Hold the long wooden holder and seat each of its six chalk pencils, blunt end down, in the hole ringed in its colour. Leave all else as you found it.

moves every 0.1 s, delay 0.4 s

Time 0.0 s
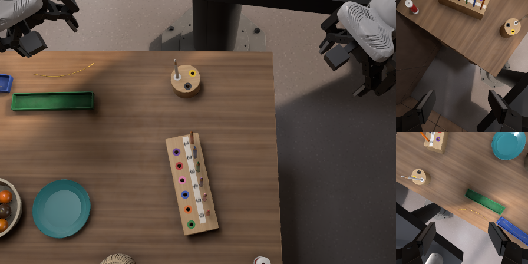C575 R435664333515599495413511453086e416558411 L560664318484598490445500584085e603556393

hold
R505503497499500500500 L496502497
R513508493497501499500 L491504493500501501460
R524516488494502498500 L483507487499503502460
R532521484491502498500 L476510481498504502460
R538523480489502498500 L471513477499504502500
R540524479488503498500 L470513475498504503460
R540525479488503498500 L468513474498505504460
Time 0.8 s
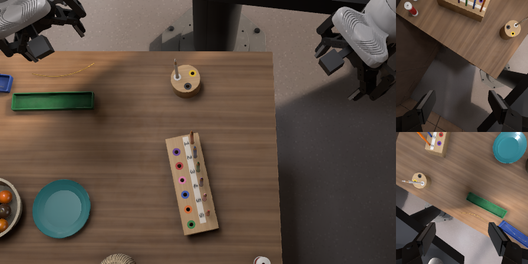C575 R439667331516598492412510453085e416558410 L557665316483598490446499584085e603557390

R540525479488503497500 L468513475498505503460
R540525478488503497500 L469514474498505503500
R541525479488503497500 L468513475497505503500
R540524480488503498500 L470514475497504504500
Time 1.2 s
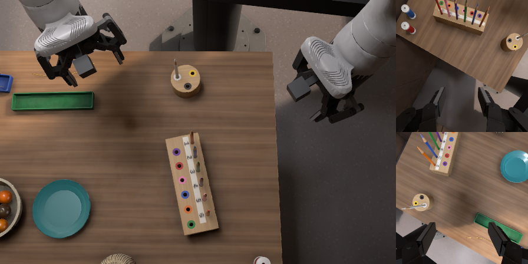C575 R455677323518596477411506455085e419559406 L545671306478597489452499588049e602561377

R537522482488503498500 L470513478498505504500
R535521482489503498500 L474512479498505503500
R530520481490503498500 L474512481498503502500
R526519482492502498500 L476512483499501502500
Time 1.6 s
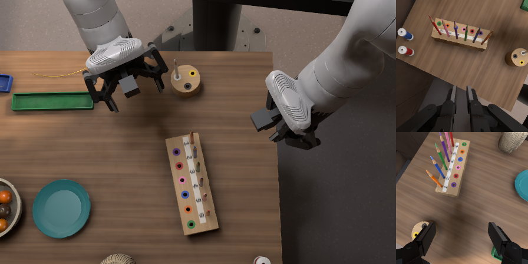C575 R474690312521589459409503459085e432563394 L529677293472595488459499591016e596571360

R518516484 L482511488499501501500
R511512487 L490508493
R504505493 L494503498
R501501498
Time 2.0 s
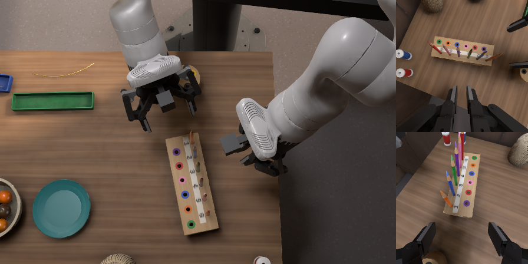C575 R487698305522582448408501462085e447567389 L519682285469594488464500593016e592577352

R501500501499500500500
hold
R499500500
hold
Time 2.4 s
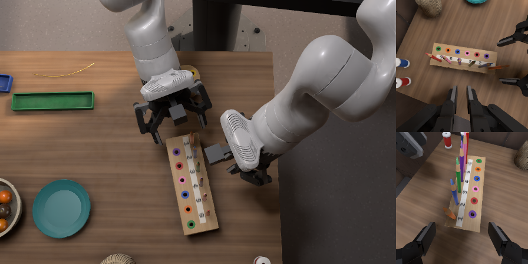C575 R491702301522581446407500463085e455572384 L514685283468594488465500594016e588581347

hold
hold
R499499499
hold
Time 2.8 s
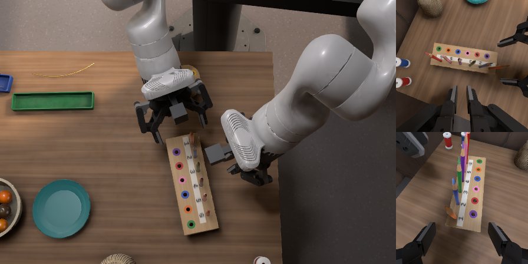C575 R491702301522581445407500463085e456572385 L515685283468594488464500593016e589581348

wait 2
R501509499
R501518497
R501525497
R500522496499500500494
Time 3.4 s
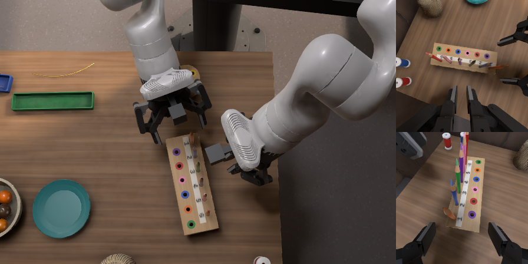C575 R491702301522581445407500463085e455572385 L515685283468594488464500593016e589581348

R496517497498500499500
R491509496495500498500
R489504495493501497500
R490502497492501497500
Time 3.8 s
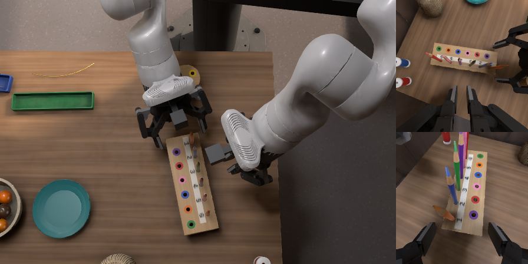C575 R491708299522581445407500463085e458576380 L515685283468594488464500593016e589581348

R492501497491500497500
R494501498490500496500
R496501498490501496500
R495501498490501496500
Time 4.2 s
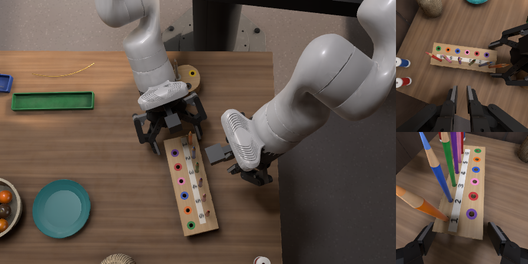C575 R488713298524577440407500463080e460580376 L515685283468594488464500593016e589581348

R496500498489500496500
R495500497488500496500e499522478
R495500497489501496500e495524477
R495500497491501497500
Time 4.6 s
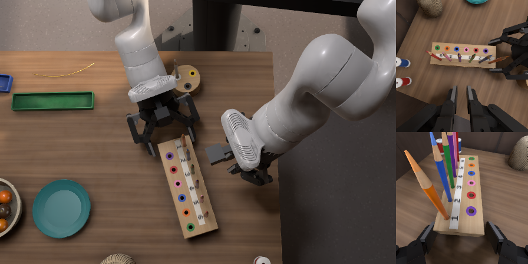C575 R486713297527566430407500464080e462584372 L515685283468594488464500593016e589581348

R497500498493500498500
hold
R499501499
hold
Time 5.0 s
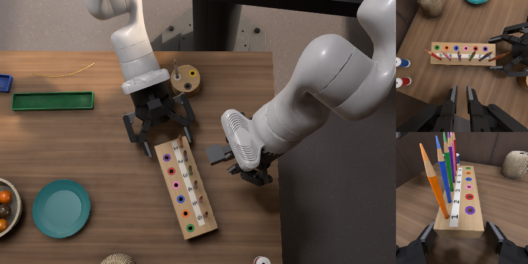C575 R484713296531551420407500464080e462594363 L515685283468594488464500593016e589581348

hold
hold
hold
hold
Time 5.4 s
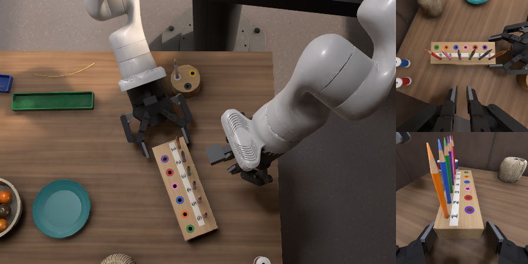C575 R483713296532547418407500464080e462597361 L515685283468594488464500593016e589581348

R501501500
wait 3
R503499499 L494504496
R505499498 L486508492
L479512490
L476512488
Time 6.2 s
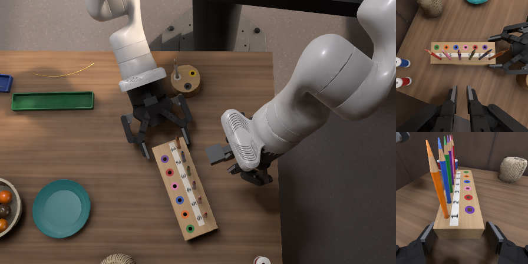C575 R483713295531547418407500464079e462597361 L515685283468594488464500593016e589581348

R500500500 L475511488
L477509490
L480505492
L484504494
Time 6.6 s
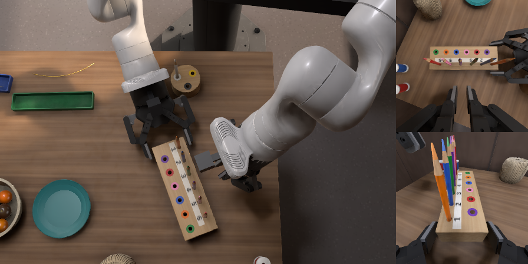C575 R485713295532547418407500464079e463597361 L509688280468594488465500594016e584585344

L491503497
hold
hold
R500500500500501500460
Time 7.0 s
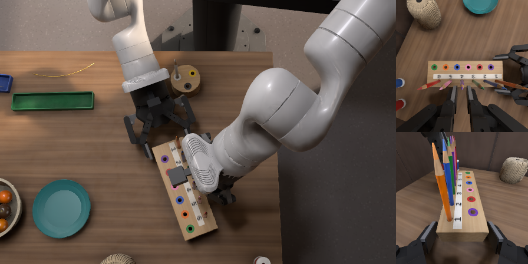C575 R485713295532547418407500464079e463597361 L499692275468594488465500593016e576592339

R500500500500501500460
R501500500500500500460
hold
R499500500500500500460 L500500500
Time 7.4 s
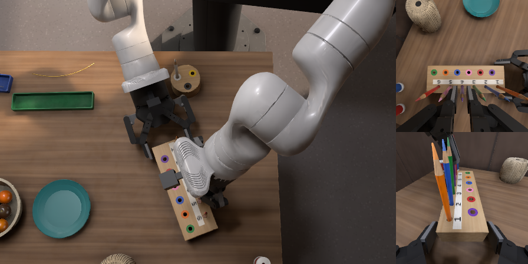C575 R484713295532547418407500464079e463597361 L497692275468594488464500593016e574593339

R499500500500500500490
R499500500500500500490
R500500500500500500490
hold
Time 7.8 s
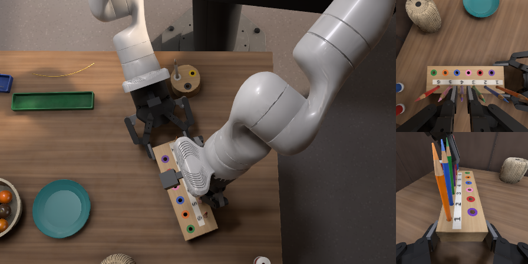C575 R485713295531547418407500464070e464597361 L497692275468594488464500593016e574593339

hold
hold
hold
L500500500500500500484
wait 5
L500495500
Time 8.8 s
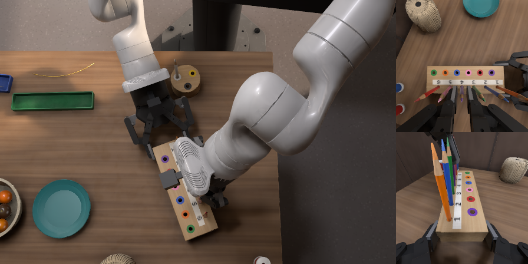C575 R485713295531547418407500464070e463597361 L497692275468594488464500593016e574593339

L500487500
L499479500
L499475500
L496478501501501500500
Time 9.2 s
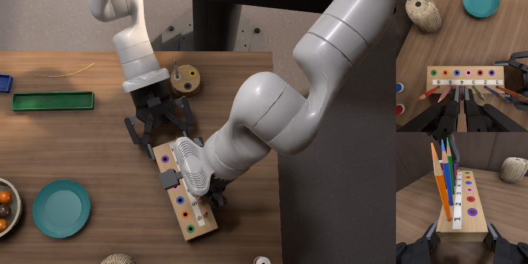C575 R485713295531547418407500464070e463597361 L497692275468594488464500593006e574593339

L489483503500502500500
L483490510500504500500
L482496520500507500500
L484499525500508500500
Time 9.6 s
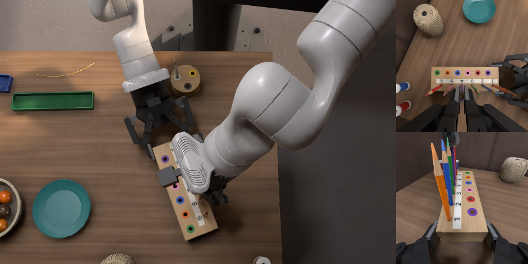C575 R485713295531547418407500464070e464597361 L497683275468594488464500593006e574590341

L484500528500508500500
L483502525500507500500
L484506515500505500500
L487510506
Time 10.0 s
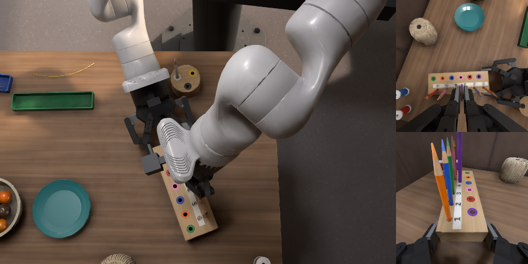C575 R485713295531547418407500464070e464597361 L490679280467594490472500596006e571589343

L493512502501501500500
L498509500
L500504499
L500501500
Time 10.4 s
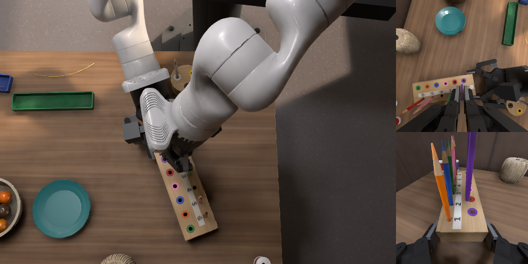C575 R485713295531547418407500464070e464597361 L484680289466594493480500598006e569588345

hold
hold
L500501500
L500502500
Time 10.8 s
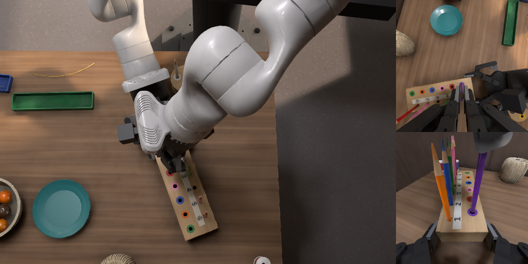C575 R485713295531547418407500464070e464597361 L482684289466594494481500598006e567590343

L500504500
L500504500
L500503500
hold
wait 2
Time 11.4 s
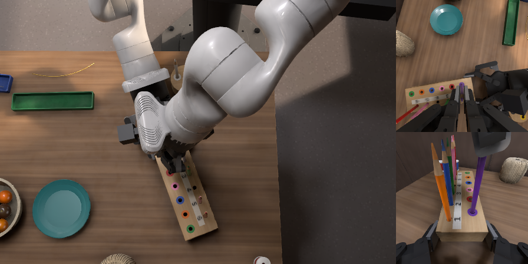C575 R485713295531547418407500464070e463597361 L482685289466594494481500598006e567590343

L500503500
L500507500
L501512500
L501512500
L500510500
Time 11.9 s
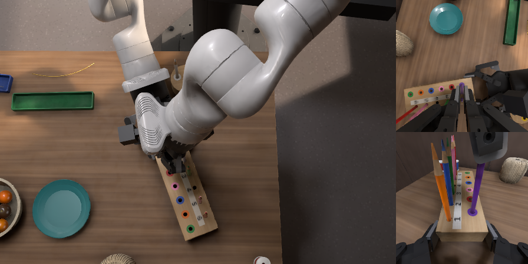C575 R485713295531547418407500464070e464597361 L482686289466594494481500598006e567591343

L500508500
L500506500
L500504500499500500510
hold
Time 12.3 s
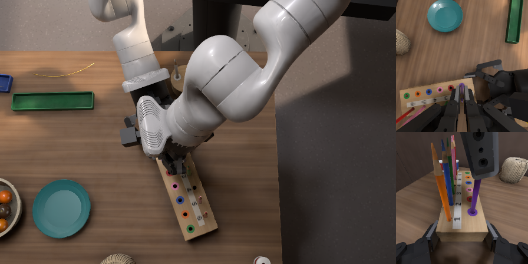C575 R485713295531547418407500465070e464597361 L482690289466594494481500598006e567592342

hold
hold
hold
hold
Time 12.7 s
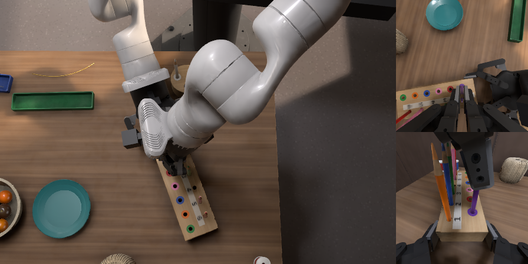C575 R485713295531547418407500464070e464597361 L482692289466594493481500598006e567592342

hold
hold
L500488500
L500476499
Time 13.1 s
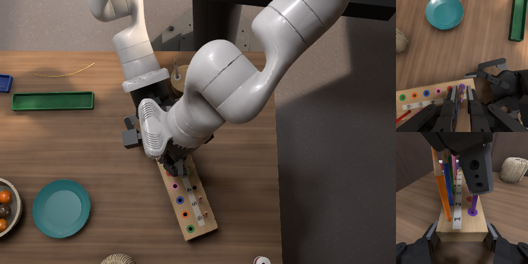C575 R485713295531547418407500464070e464597361 L482693289466594493481500598016e567592341

L502466497500499501500
L507469497500497501500
L513478493499491504500
L517490491497486508500
L521500489497484509500
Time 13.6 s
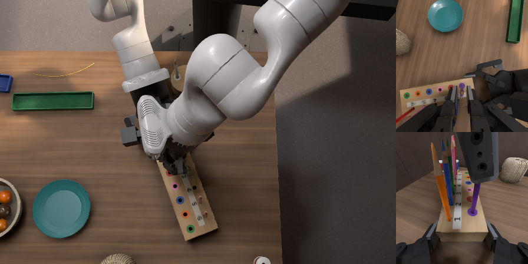C575 R485713295531547418407500465070e464597361 L482687289466594493481501598016e567591343

L520501488497484509500
L517505490497487508500
L515513493498490506500
L509522496499494503500
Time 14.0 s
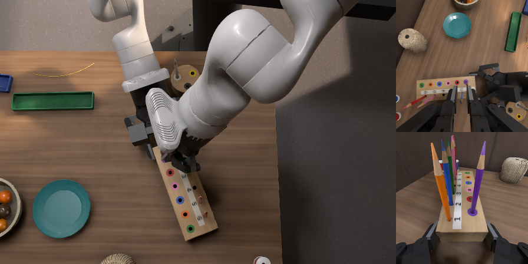C575 R485713295531547418407500465070e464597361 L487678287462591487469501595016e574583348

L503527498
L501529501
R500500500 L500523500
L499512500
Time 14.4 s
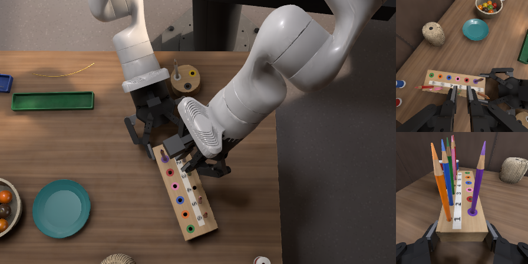C575 R485713295531547418407500465070e464597361 L494681282455586475451500587016e582578351

hold
hold
hold
L500500500500500500484
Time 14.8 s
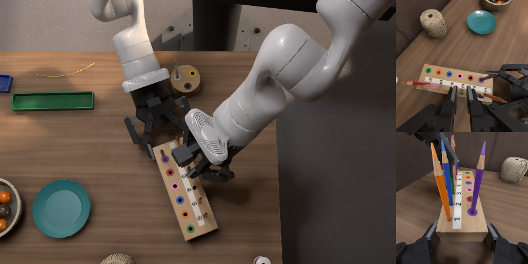C575 R485713295531547418407500465070e464597361 L495692282455585474449500586016e581582348

hold
hold
hold
hold
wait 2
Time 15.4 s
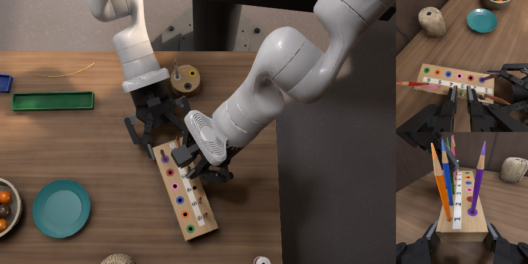C575 R485713295531547418407500464070e463597361 L495693282455585474449500586016e580582347

hold
L500498500
L500491500
L500483500
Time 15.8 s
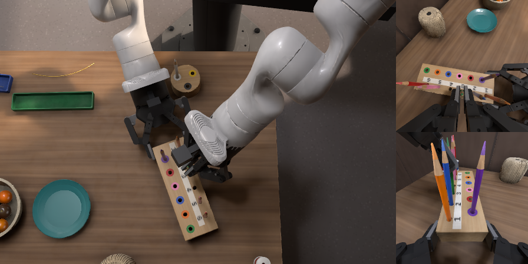C575 R485713295531547418407500464070e463597361 L495693282455585474449500586005e580582347

L500477499
L500476498
L500479490500498500500e503498502
L500485480500496500500
L502494469500494500500
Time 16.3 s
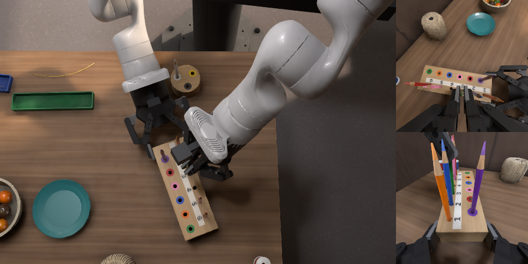C575 R485713295531547418407500464070e463597361 L495688282455585473449500586005e581581349

L501499461500493500500
L500501459500493500500
L500501462500493500500
L501504471499494500500
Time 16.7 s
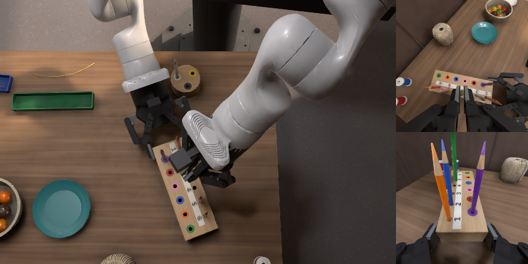C575 R485713295531547418407500465070e463597361 L495680276456585471445500584005e582579350

L500508481499496500500
L499510490499498500500
L500510495
L501507498
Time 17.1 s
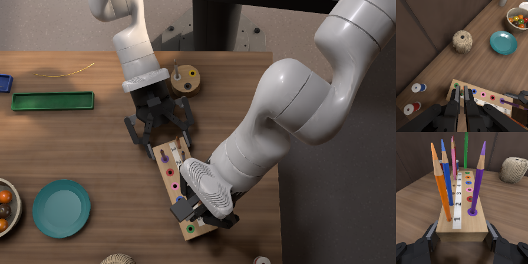C575 R485713295531547418406500465070e464597361 L496680258460586467436500577005e576589342

L500503500
hold
L500500500
hold
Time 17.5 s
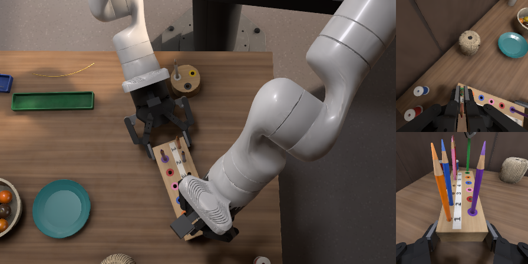C575 R485713295531547418406500465070e464597361 L496684255460585466435500576005e574591340

L500501500
L500502500
L500504501
L500504500
L500503500
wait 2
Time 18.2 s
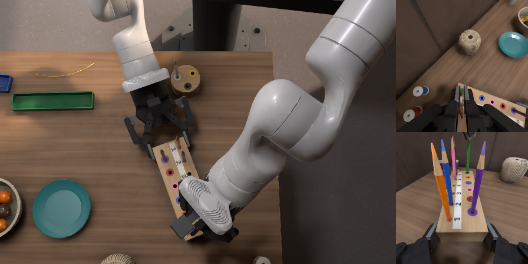C575 R485713295531547418407500465070e463597361 L496685255460585466435500576005e574591340

hold
L500503500
L500507500
L500512500
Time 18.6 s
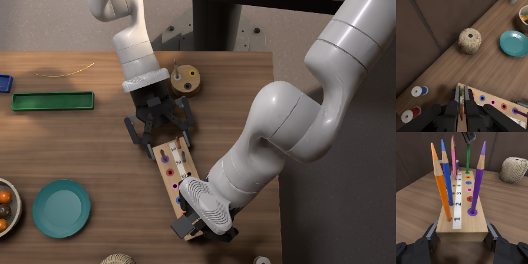C575 R485713295531547418407500465070e463597361 L496686255460585466435500576005e574592340

L500512500
L500510500
L500507500
L500506500
L500504500500500500510
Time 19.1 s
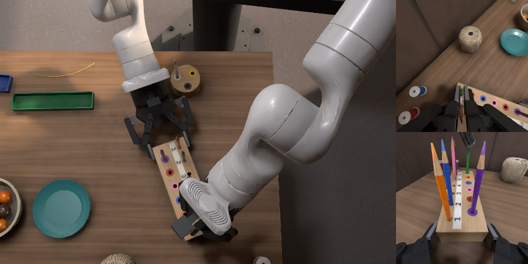C575 R485713295531547418406500465070e463597361 L496689255461585466435500576005e574593339

hold
L500501500
hold
hold
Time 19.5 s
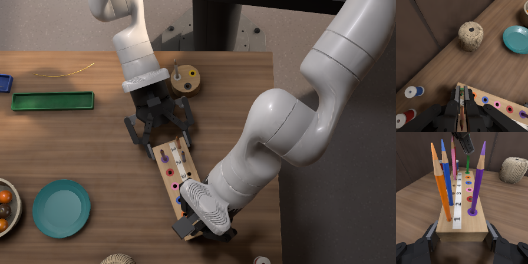C575 R485713295531547418406500465070e464597361 L496693255460585466435500576005e574594338

hold
hold
hold
L504490504
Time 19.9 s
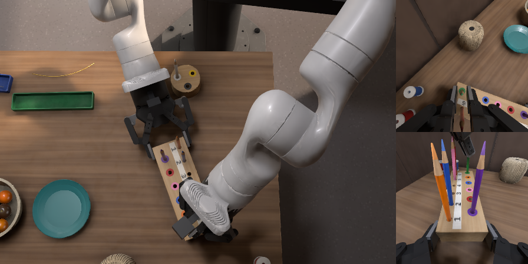C575 R485713295531547418406500465070e464597361 L496693255460585466435500576016e574594338

L509480508
L512470511499500501500
L513472514499501502500
L508481511496502506500e531485509
L504491507493503511500e542495499
L501499506492504513500e546503493
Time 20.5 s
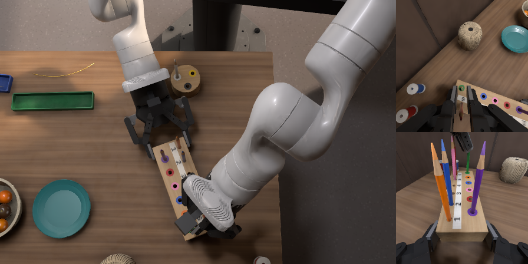C575 R485713295531547418406500465070e464597361 L497689256460585466435500576016e575591340

L500498506490504514500e547509490
L499499508490505514500
L500501508490505515500
L499502507490505515500
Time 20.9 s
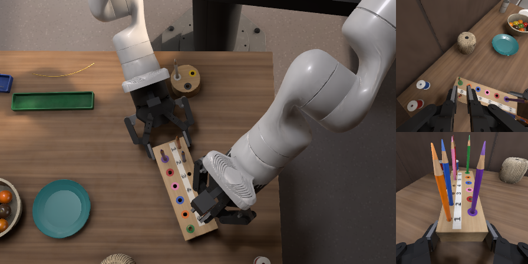C575 R485713295531547418406500465070e464597361 L501680261452579462437499578016e588584344

L499503506490505515500
R500500500500500500500 L499504506490505515500
L500508506491504514500
L500513505494503511500
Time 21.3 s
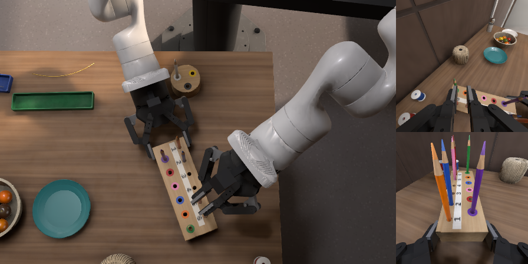C575 R485713295531547418407500465070e463597361 L501680264435561455442499582016e607589340

L499522503497502506500
L500530501
L500534502
L500531500
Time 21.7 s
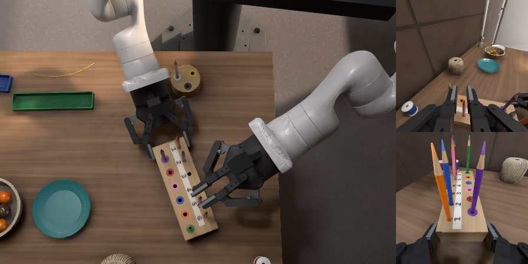C575 R485713295531547417407500465070e463597361 L501681267422540452448500585016e624607332

L499527500
L499519500
L500510500
hold
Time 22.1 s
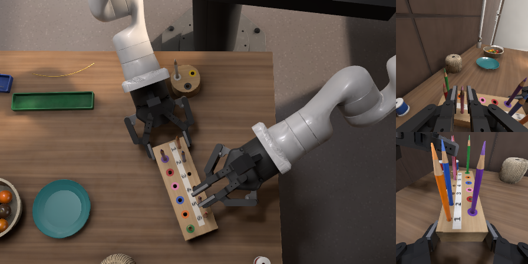C575 R485713295531547417406500465070e464597361 L501692268419534452449500586016e628621326

hold
hold
L501500500500500500484
hold
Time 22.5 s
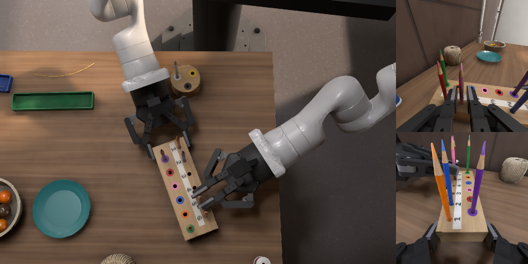C575 R485713295531547417406500465070e464597361 L501701268419534452449500586016e627628324

L500500500
hold
hold
hold
hold
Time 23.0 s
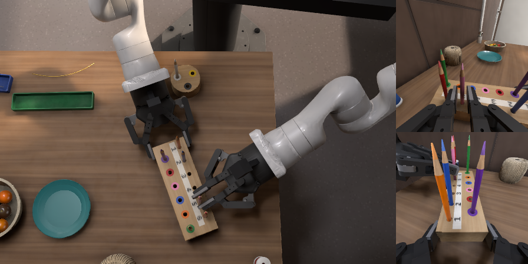C575 R485713295531547417407500465070e463597361 L501701268419534452449500586016e628628324

hold
L500496500
L500488500
L500480500
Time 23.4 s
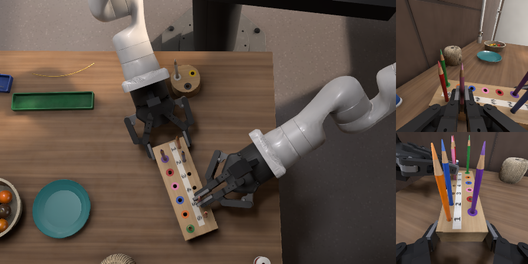C575 R485713295531547417407500465070e463597361 L501701268419534452449500586006e627628324

L500476500
L497477502500501500500
L494482504500504500500
L489489507500508500500
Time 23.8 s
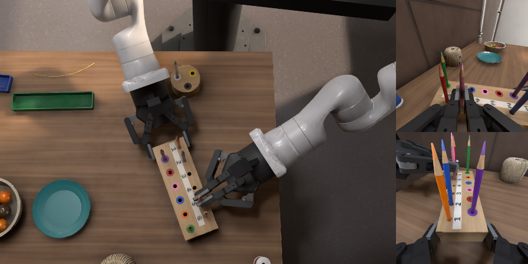C575 R485713295531547418407500464070e464597361 L501699268419534452449500586005e627626324

L488495507500510500500
L486498509500512500500
L486500508500513500500
L488501507500513500500
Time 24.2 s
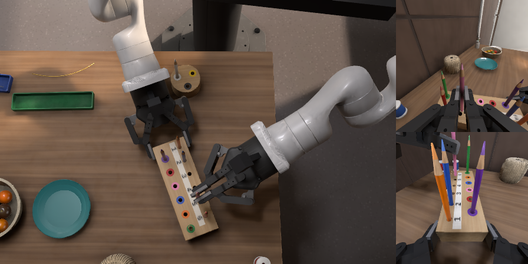C575 R485713295531547418407500464070e463597361 L499689269418534455452500587005e628620327

L490502506500512501500
L491504506500509501500
L491507506500506501500
L494509504500503500500
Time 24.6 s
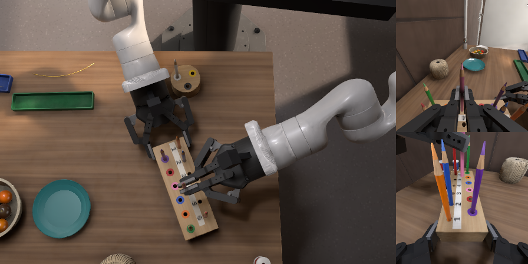C575 R485713295531547418407500464070e463597361 L492688273411535471469500595005e635643323

L497511502
L498507501
hold
L500500500
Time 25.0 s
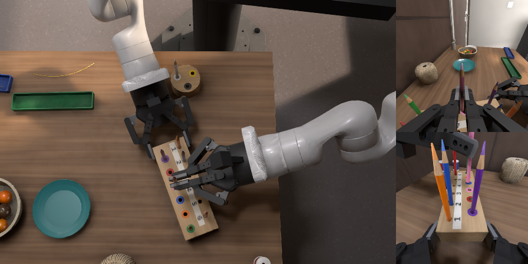C575 R485713295531547418407500464070e463597361 L489690275408534481480500598005e635655322

hold
hold
L500501500
L500503500
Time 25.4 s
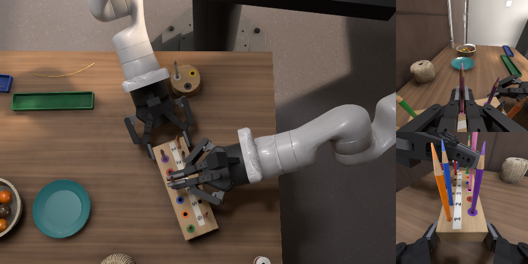C575 R485713295531547418407500464070e463597361 L488693276408534482481500598005e634658321

L500504500
L500504500
hold
hold
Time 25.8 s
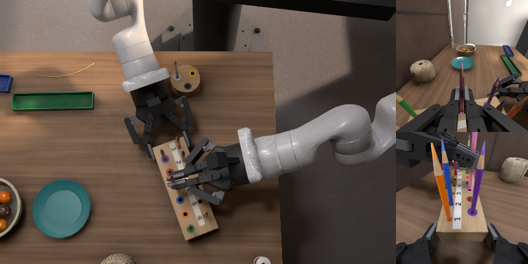C575 R485713295531547418407500464070e463597361 L488693276408535482481501598005e634658321

hold
hold
hold
L500503500
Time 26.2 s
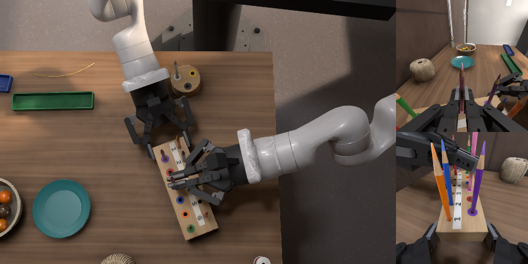C575 R485713295531547418407500464070e463597361 L488694276408534482481500598005e634659321

L500507500501501500500
L500512500
L500512500
L500511500
L500508500
L500506500
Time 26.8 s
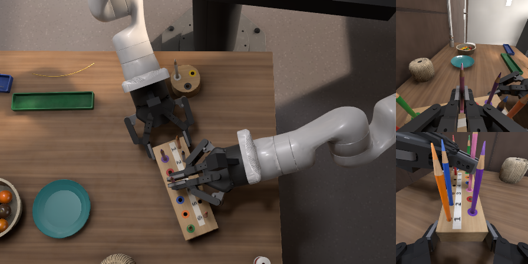C575 R485713295531547418407500464070e463597361 L488696276408535483482500598005e634660321

L500504500500499500510
hold
L500501500500500500500
hold
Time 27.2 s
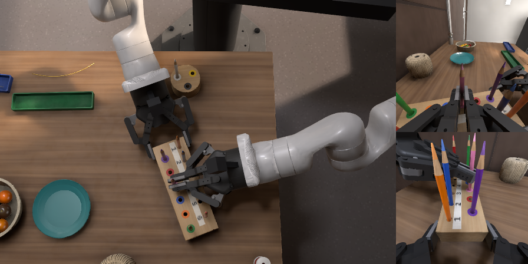C575 R485713295531547418407500464070e463597361 L488700276408535483482500598005e633665322

hold
hold
L500500500
hold
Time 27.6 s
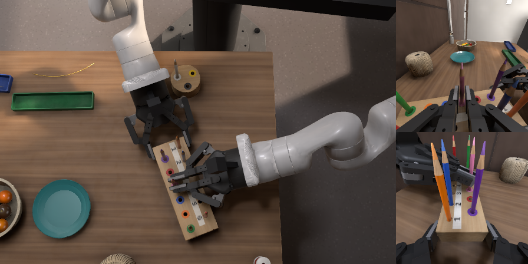C575 R485713295531547418407500464070e463597361 L488701276408534483481500598016e634665322

hold
L509498502
L519495505
L525493509499497501500
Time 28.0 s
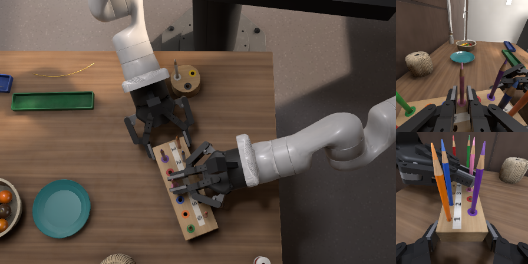C575 R485713295531547418407500464070e463597361 L488701276408534483481500598016e633665322

L522495515499494502500
L513498516499493502500
L507498513499492502500
L502499513500493501500
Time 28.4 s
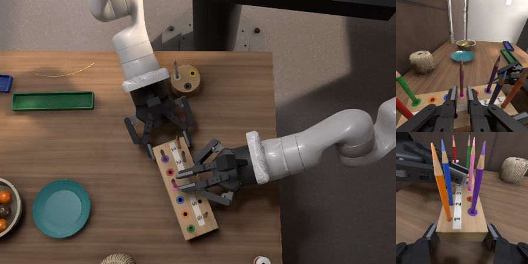C575 R485713295531547418407500464070e463597361 L494700277408534482480500598016e637664323

L502500512500493501500e489463499
L502500511499492502500
L502501513499491502500
L501500513499491502500e482480496
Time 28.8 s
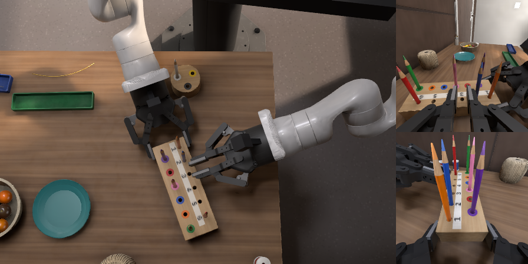C575 R485713295531547418407500464070e463597361 L499699284409531472470500595016e644650326

L502501511499491502500e483490495
L496503508499492501500e476492492
L487504503499494501500e469495490
L481505498500496501500
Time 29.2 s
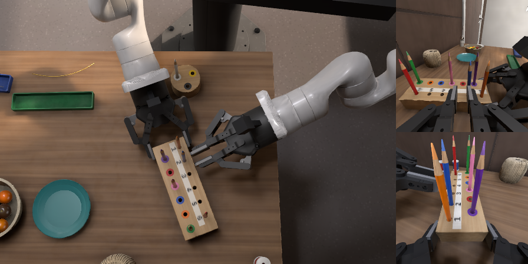C575 R485713295531547418407500464070e463597361 L500698289413528460459500591016e638636326

L482506493
L487504494
hold
hold
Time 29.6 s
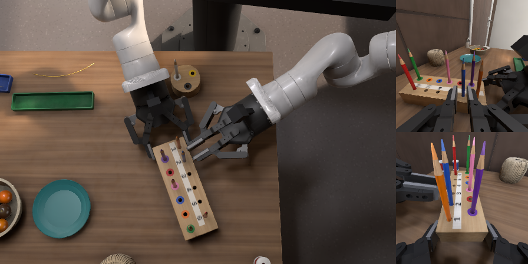C575 R485713295531547418407500464070e463597361 L497700291417526451450500586016e629633323

hold
L499499500500500500484
hold
hold
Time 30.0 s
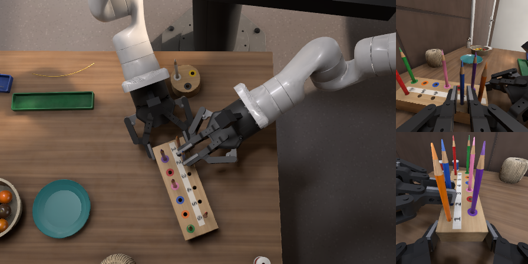C575 R485713295531547418407500464070e463597361 L493701289417526450449500586016e622634320

hold
hold
L500500500
hold
L500494500
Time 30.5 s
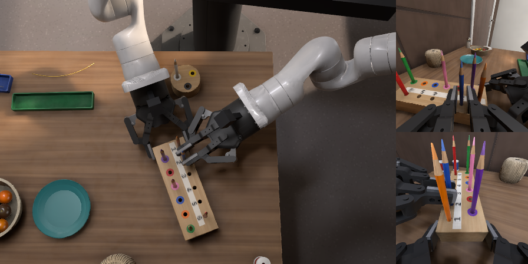C575 R485713295531547418407500464070e463597361 L493701289417526450449500586013e622634320

L500484500
L500476500
L500475500
L499475499
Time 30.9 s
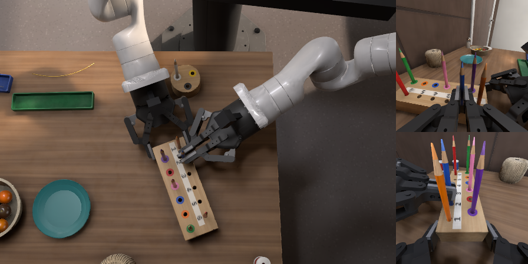C575 R485713295531547418407500464070e463597361 L493701289417526450449500586005e622634320

L498475496
L496482488
L495493479
L499499472
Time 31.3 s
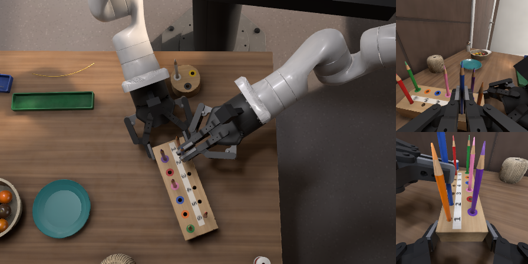C575 R484713295531547417407500464070e463597361 L493692289417526450449500586005e622625323

L507500466e517518498
L506501467
L498503473
L493509485
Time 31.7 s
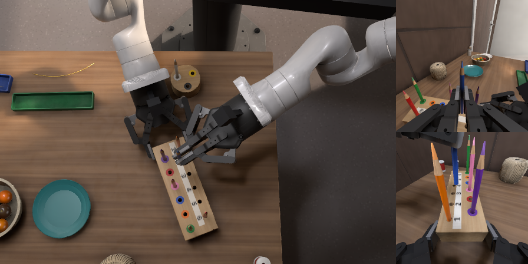C575 R485713295531547417406500465070e463597361 L491685284417526450448500586005e621618325

L497515492500500500500
L500518498
L500515500
L500510500
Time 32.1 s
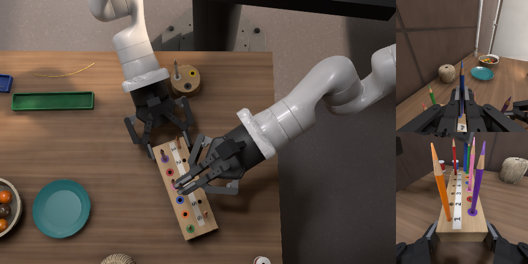C575 R485713295531547417406500465070e463597361 L492685271417526451449500586005e625625324

hold
hold
hold
L500501500
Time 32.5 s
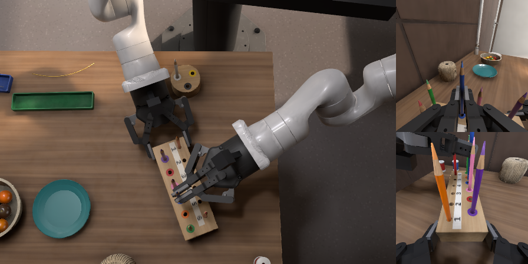C575 R485713295531547417406500465070e463597361 L491692269417526451449500586005e625632322

L500502500
L500504500
L500504499
hold
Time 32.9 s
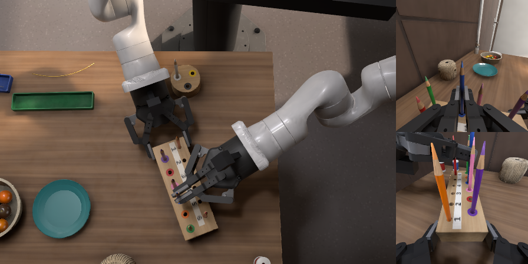C575 R485713295531547417406500465070e463597361 L491693269417526451449500586005e624633321

hold
hold
L500503500
L500508500
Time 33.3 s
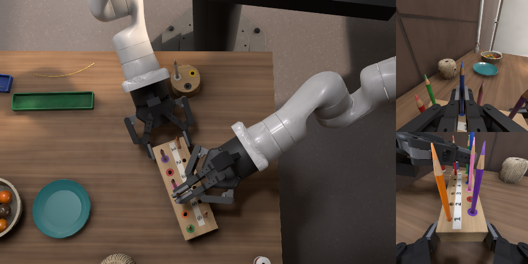C575 R485713295531547417406500465070e463597361 L491694269417526451449500586005e624634321

L500512500
L500512500
L500510500
L500508501
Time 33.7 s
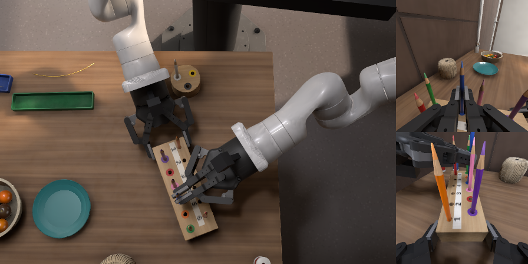C575 R485713295531547417406500465070e463597361 L491695269417526451449500586005e624634321

L500506501
L500504500500500500510
hold
hold
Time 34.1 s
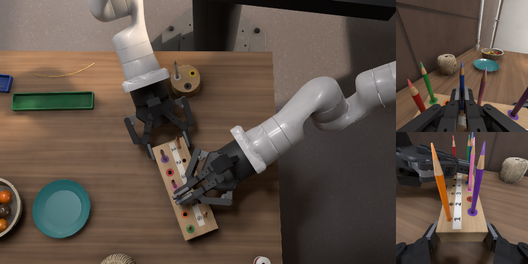C575 R485713295531547417406500465070e463597361 L491700269417526451449500586005e624640320

hold
hold
hold
hold
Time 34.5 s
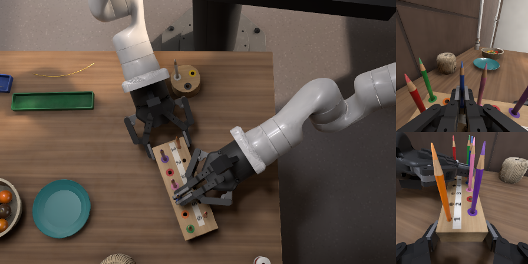C575 R485713295531547417406500465070e463597361 L491701269417526451449500586005e624641320

hold
L507498504
L516496508
L526494507
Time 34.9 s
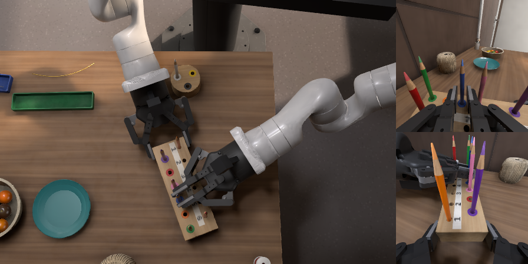C575 R485713295531547417406500465070e463597361 L491701269417526451449500586016e624641320

L531493504
L534495493
L530499483
L513504479
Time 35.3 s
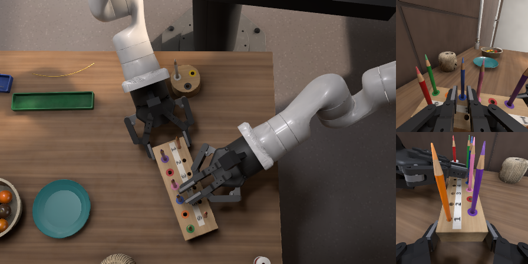C575 R485713295531547417406500465070e463597361 L496700271417526451449500586016e627640321

L495505481
L485505486
R500500500 L487504489
L492502495
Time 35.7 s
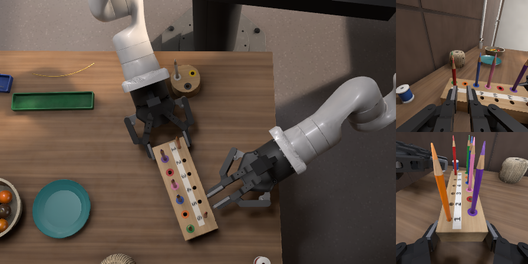C575 R485713295531547417406500465070e463597361 L509699266417526450448500586016e642644326

hold
hold
L500500500
L500500500500500500484
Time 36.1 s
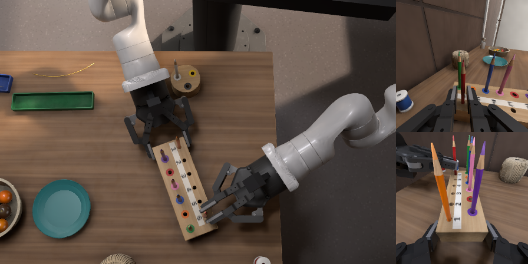C575 R485713295531547417406500465070e464597361 L504701261417526451449500586016e638647324

hold
hold
hold
hold
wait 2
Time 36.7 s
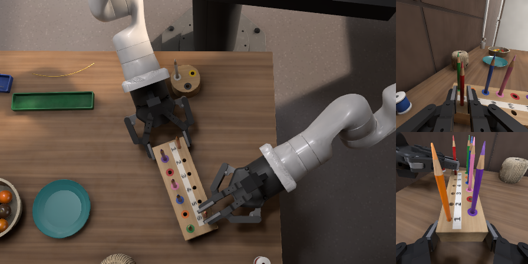C575 R485713295531547417406500465070e463597361 L503701261417526451449500586016e637647324

hold
L500499500
L500491500
L500482500
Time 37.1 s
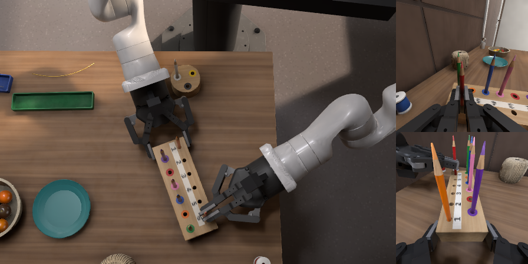C575 R485713295531547417406500465070e463597361 L503701261417526451449500586005e638647324

L500475500
L500474500
L497474500500501500500
L493476502500502500500
L487485506500505500500
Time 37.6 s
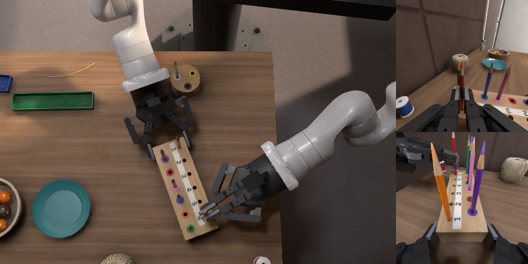C575 R485713295531547418406500465070e463597361 L503696261417526451449500586005e637643324

L482495513500509500500
L482501525500511500500
L484500535500512500500
L485500538500513500500
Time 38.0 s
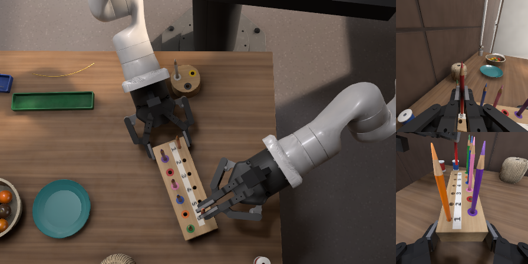C575 R485713295531547418407500465070e463597361 L501685262416526453451500587005e637634326

L485501534500513501500
L483502523500511501500
L481505513500509500500
L486510506500506500500
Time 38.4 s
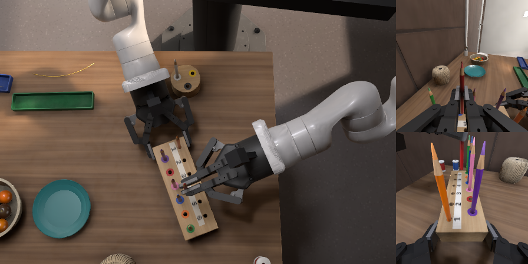C575 R485713295531547418407500465070e463597361 L494684274409526467466500594005e638642325

L495515501
L499517500
L499515501
L500508500
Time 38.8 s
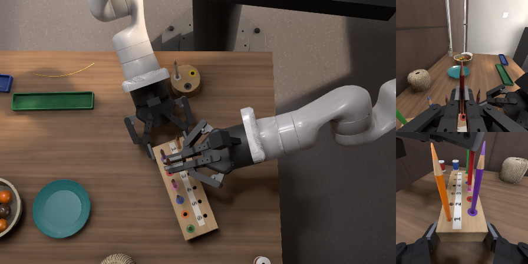C575 R485713295531547418407500464070e463597361 L486686283405526481481501598005e637654323

hold
hold
hold
L500501500
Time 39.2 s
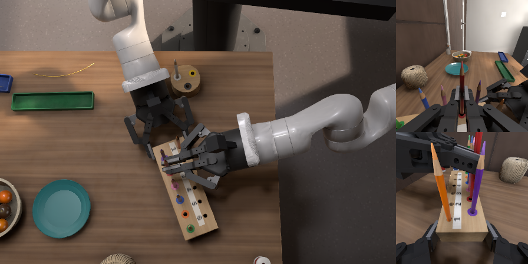C575 R485713295531547418407500464070e463597361 L486693283405526482481500598005e636663322

L500503500
L500504500
L500504500
hold
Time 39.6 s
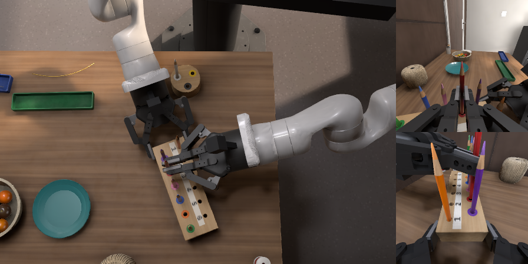C575 R485713295531547418407500464070e463597361 L486693283405526482481500598005e636663322

hold
hold
L500500500
L500501500
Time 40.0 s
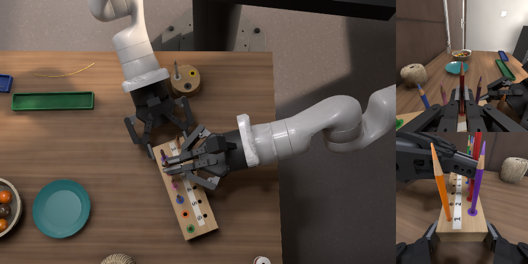C575 R485713295531547418407500464070e463597361 L486694283405526482481500598005e636664323

L500504500
L500508501
L500511500
L500511500
L500510500
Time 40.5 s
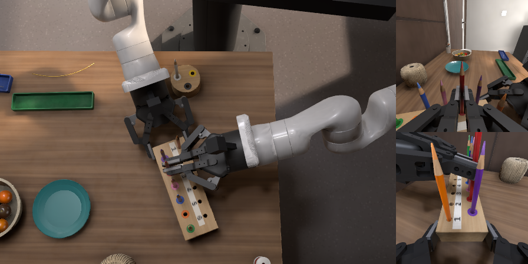C575 R485713295531547418407500464070e463597361 L486694283405526482481500598005e636664322

L500508500
L500505500
L500504500500500500510
hold
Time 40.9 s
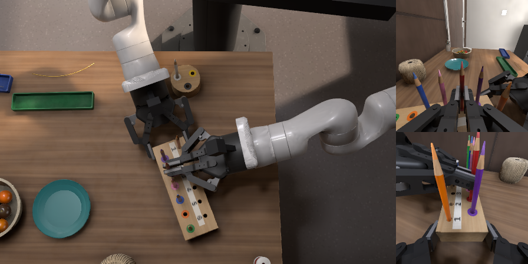C575 R484713295531547417407500465070e463597361 L486699283405525482481500598005e636668323

hold
hold
hold
hold
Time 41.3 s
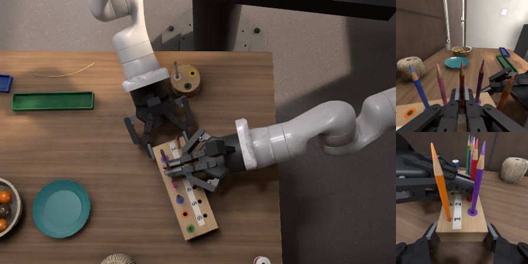C575 R485713295531547417407500465070e463597361 L486701283405526482481500598005e635671323

hold
hold
L504491501
L510482502
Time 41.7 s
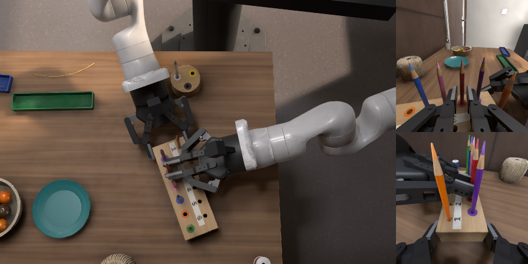C575 R485713295531547417407500464070e463597361 L486701283405526482481500598016e635671323

L515473503
L518471508
L518476520
L517488531
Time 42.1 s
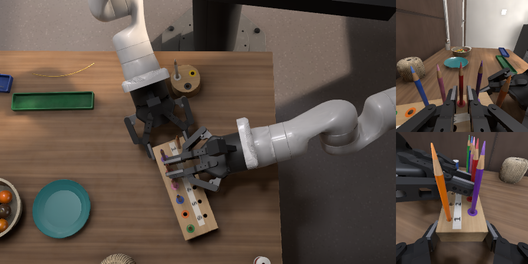C575 R485713295531547418407500464070e463597361 L487699283405526482481500598016e636670323

L507504530
L499515519
L492522509
L488523502
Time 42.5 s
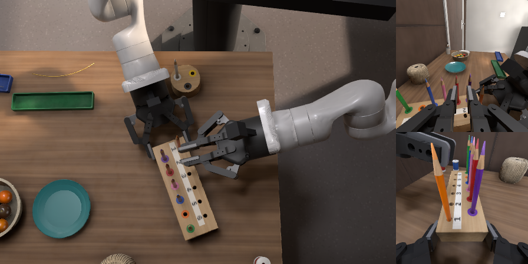C575 R485713295531547418407500464070e463597361 L495688289405526482481500598016e644658326

L488522498
L490518499
L495510498
L498504500
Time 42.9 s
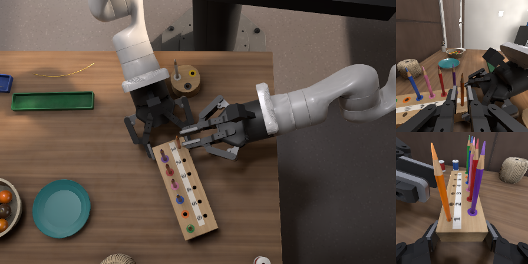C575 R485713295531547418407500464070e463597361 L493696296405526482481500598016e644657326

hold
hold
L500499500500500500484
hold
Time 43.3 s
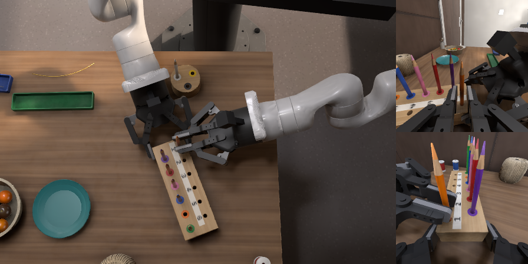C575 R485713295531547418407500464070e463597361 L490701296405526482481500598016e641662325

hold
hold
hold
hold
L500496500
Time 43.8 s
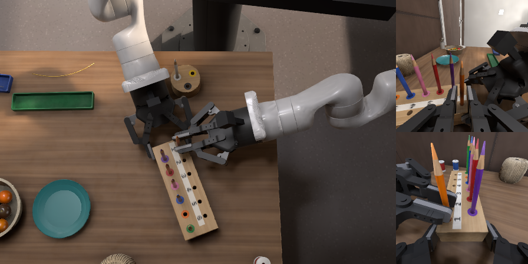C575 R485713295531547418407500464070e463597361 L490701296405526482481500598012e641662325

L500487500
L500479500
L500476500
L499475499
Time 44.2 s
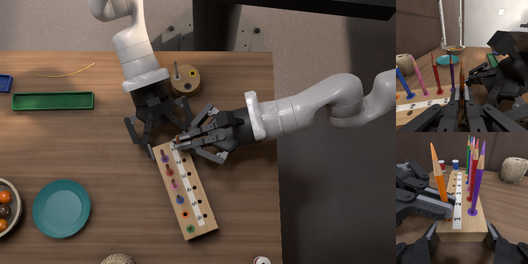C575 R485713295531547418407500464070e463597361 L490701296405526482481500598005e641662325

L498475498
L496480493
L494489484
L497496475
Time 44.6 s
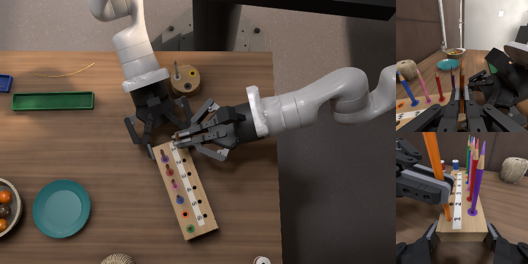C575 R485713295531547418407500465070e463597361 L490692296405526482481500598005e641651325

L504499469
L511500465
L515501462
L514500462
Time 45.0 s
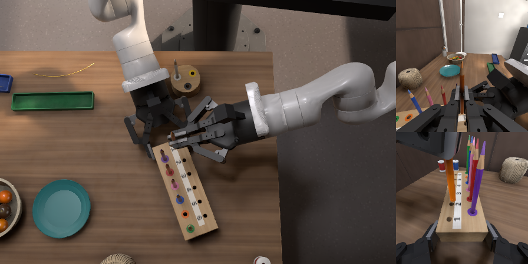C575 R485713295531547417406500465070e463597361 L489685292405526482481500598005e640648324

L512500464
L505502470
L497504476
L493508484
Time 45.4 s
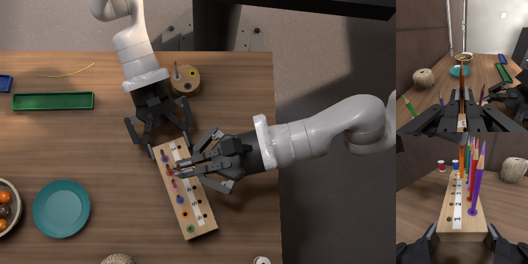C575 R485713295531547417406500465070e463597361 L493685275405526482481500598005e640664324

L495513491
L499516496
L499514500
L499510501
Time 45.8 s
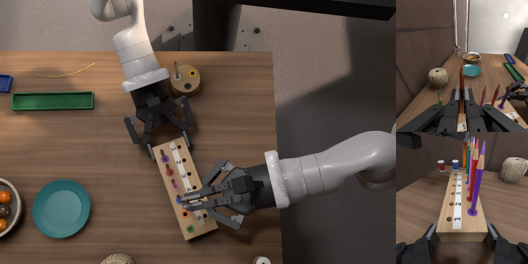C575 R485713295531547417406500465070e463597361 L495685264405526482482500598005e635669323

L500504500
hold
hold
L501502500
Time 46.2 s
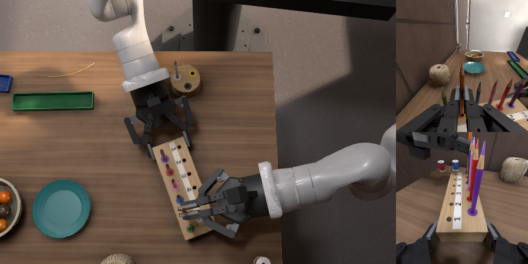C575 R485713295531547417406500465070e463597361 L493692262405526482481500598005e633674323

L501503500
L500504500
L500503500
L500502500
hold
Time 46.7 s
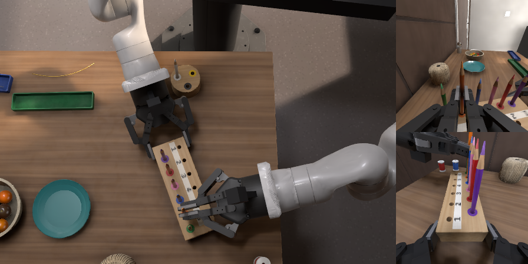C575 R485713295531547417406500465070e463597361 L494693262405526482481500598005e633675323

hold
L500504500
L499508500
L500512500
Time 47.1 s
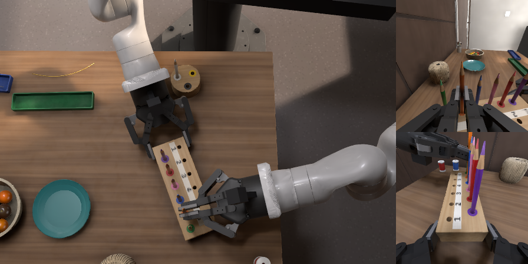C575 R485713295531547418407500464070e463597361 L494694262405526482481500598005e633676323

L500512500
L500510500
L500508500
L500505500
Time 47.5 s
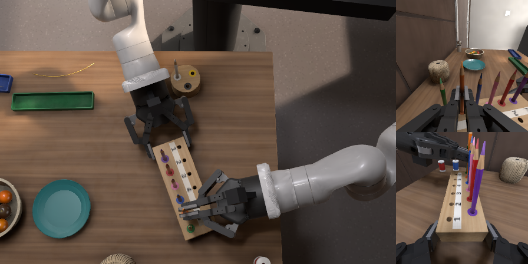C575 R485713295531547418407500464070e463597361 L494696262405526482481500598005e633677323

L500504500500500500510
hold
hold
hold
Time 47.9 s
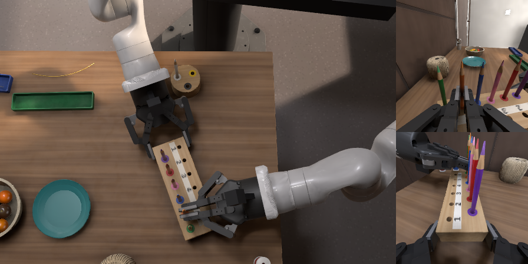C575 R485713295531547418407500465070e463597361 L494701262405526482481500598005e632681324

hold
L500499499
hold
hold
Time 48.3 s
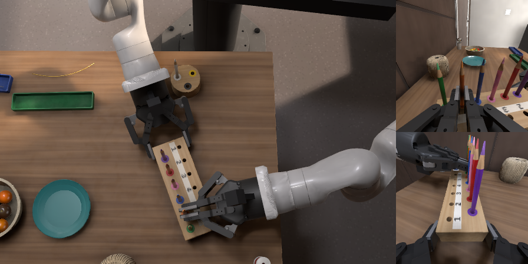C575 R485713295531547418407500464070e463597361 L494701262405526482481500598010e632681324

hold
R500500499500500500516
hold
hold
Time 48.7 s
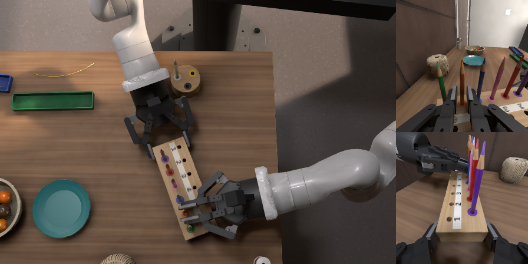C575 R485713295531547417407500464070e463597361 L494701262405526482481500598016e632681324

R500500500
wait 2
R499496503 L504497501
R497488508 L510490502
R494479512 L517483502
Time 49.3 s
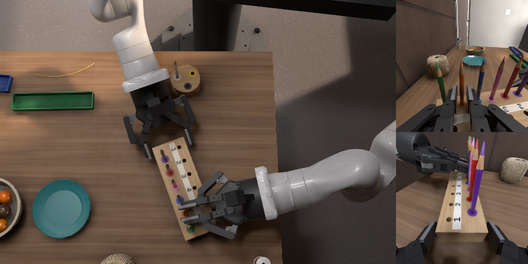C575 R484713295531547417407500465085e463597361 L494701262405526482481500598016e632681324

R490474514 L521480504
R484470515 L525477505
R479467516 L529474506
R478469514 L529475505
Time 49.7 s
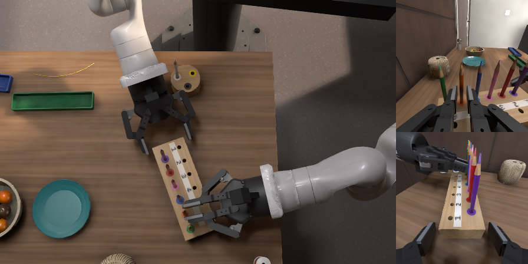C575 R484709297531547417407500464086e463595363 L496698262405525482481500598016e634680324

R483476511 L523482504
R489485506 L513489503
L505495501
L501499500
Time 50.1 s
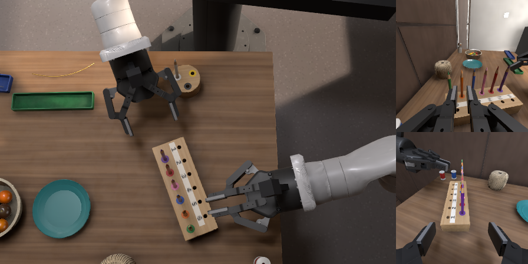C575 R476696304531547417406500465086e455582372 L508688264405526482481500598016e644673327

R501499499
hold
hold
hold
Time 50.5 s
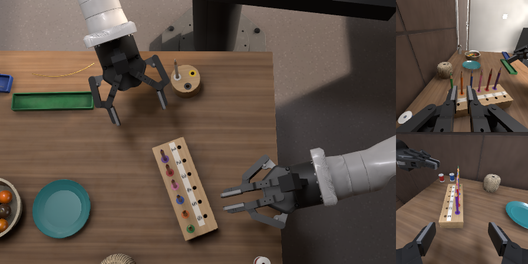C575 R472691306531547418407500465086e449575378 L513684265405526482481500598016e650669330

hold
hold
hold
hold
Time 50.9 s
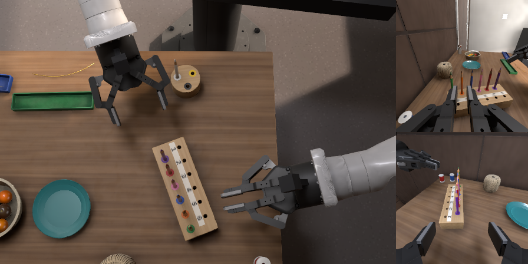C575 R472691306531547418407500464086e449575379 L513684265405526482481500598016e650669330

hold
hold
hold
hold
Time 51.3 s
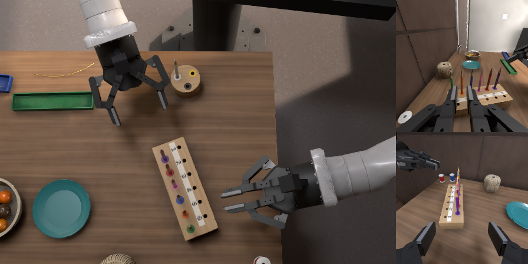C575 R472691306531547417407500464086e449575379 L513684265405526482481500598016e649669330

hold
hold
hold
hold
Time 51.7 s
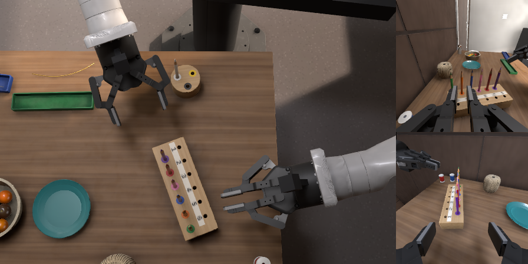C575 R472691306531547417407500464086e449575379 L513684265405526482481500598016e649669330

done
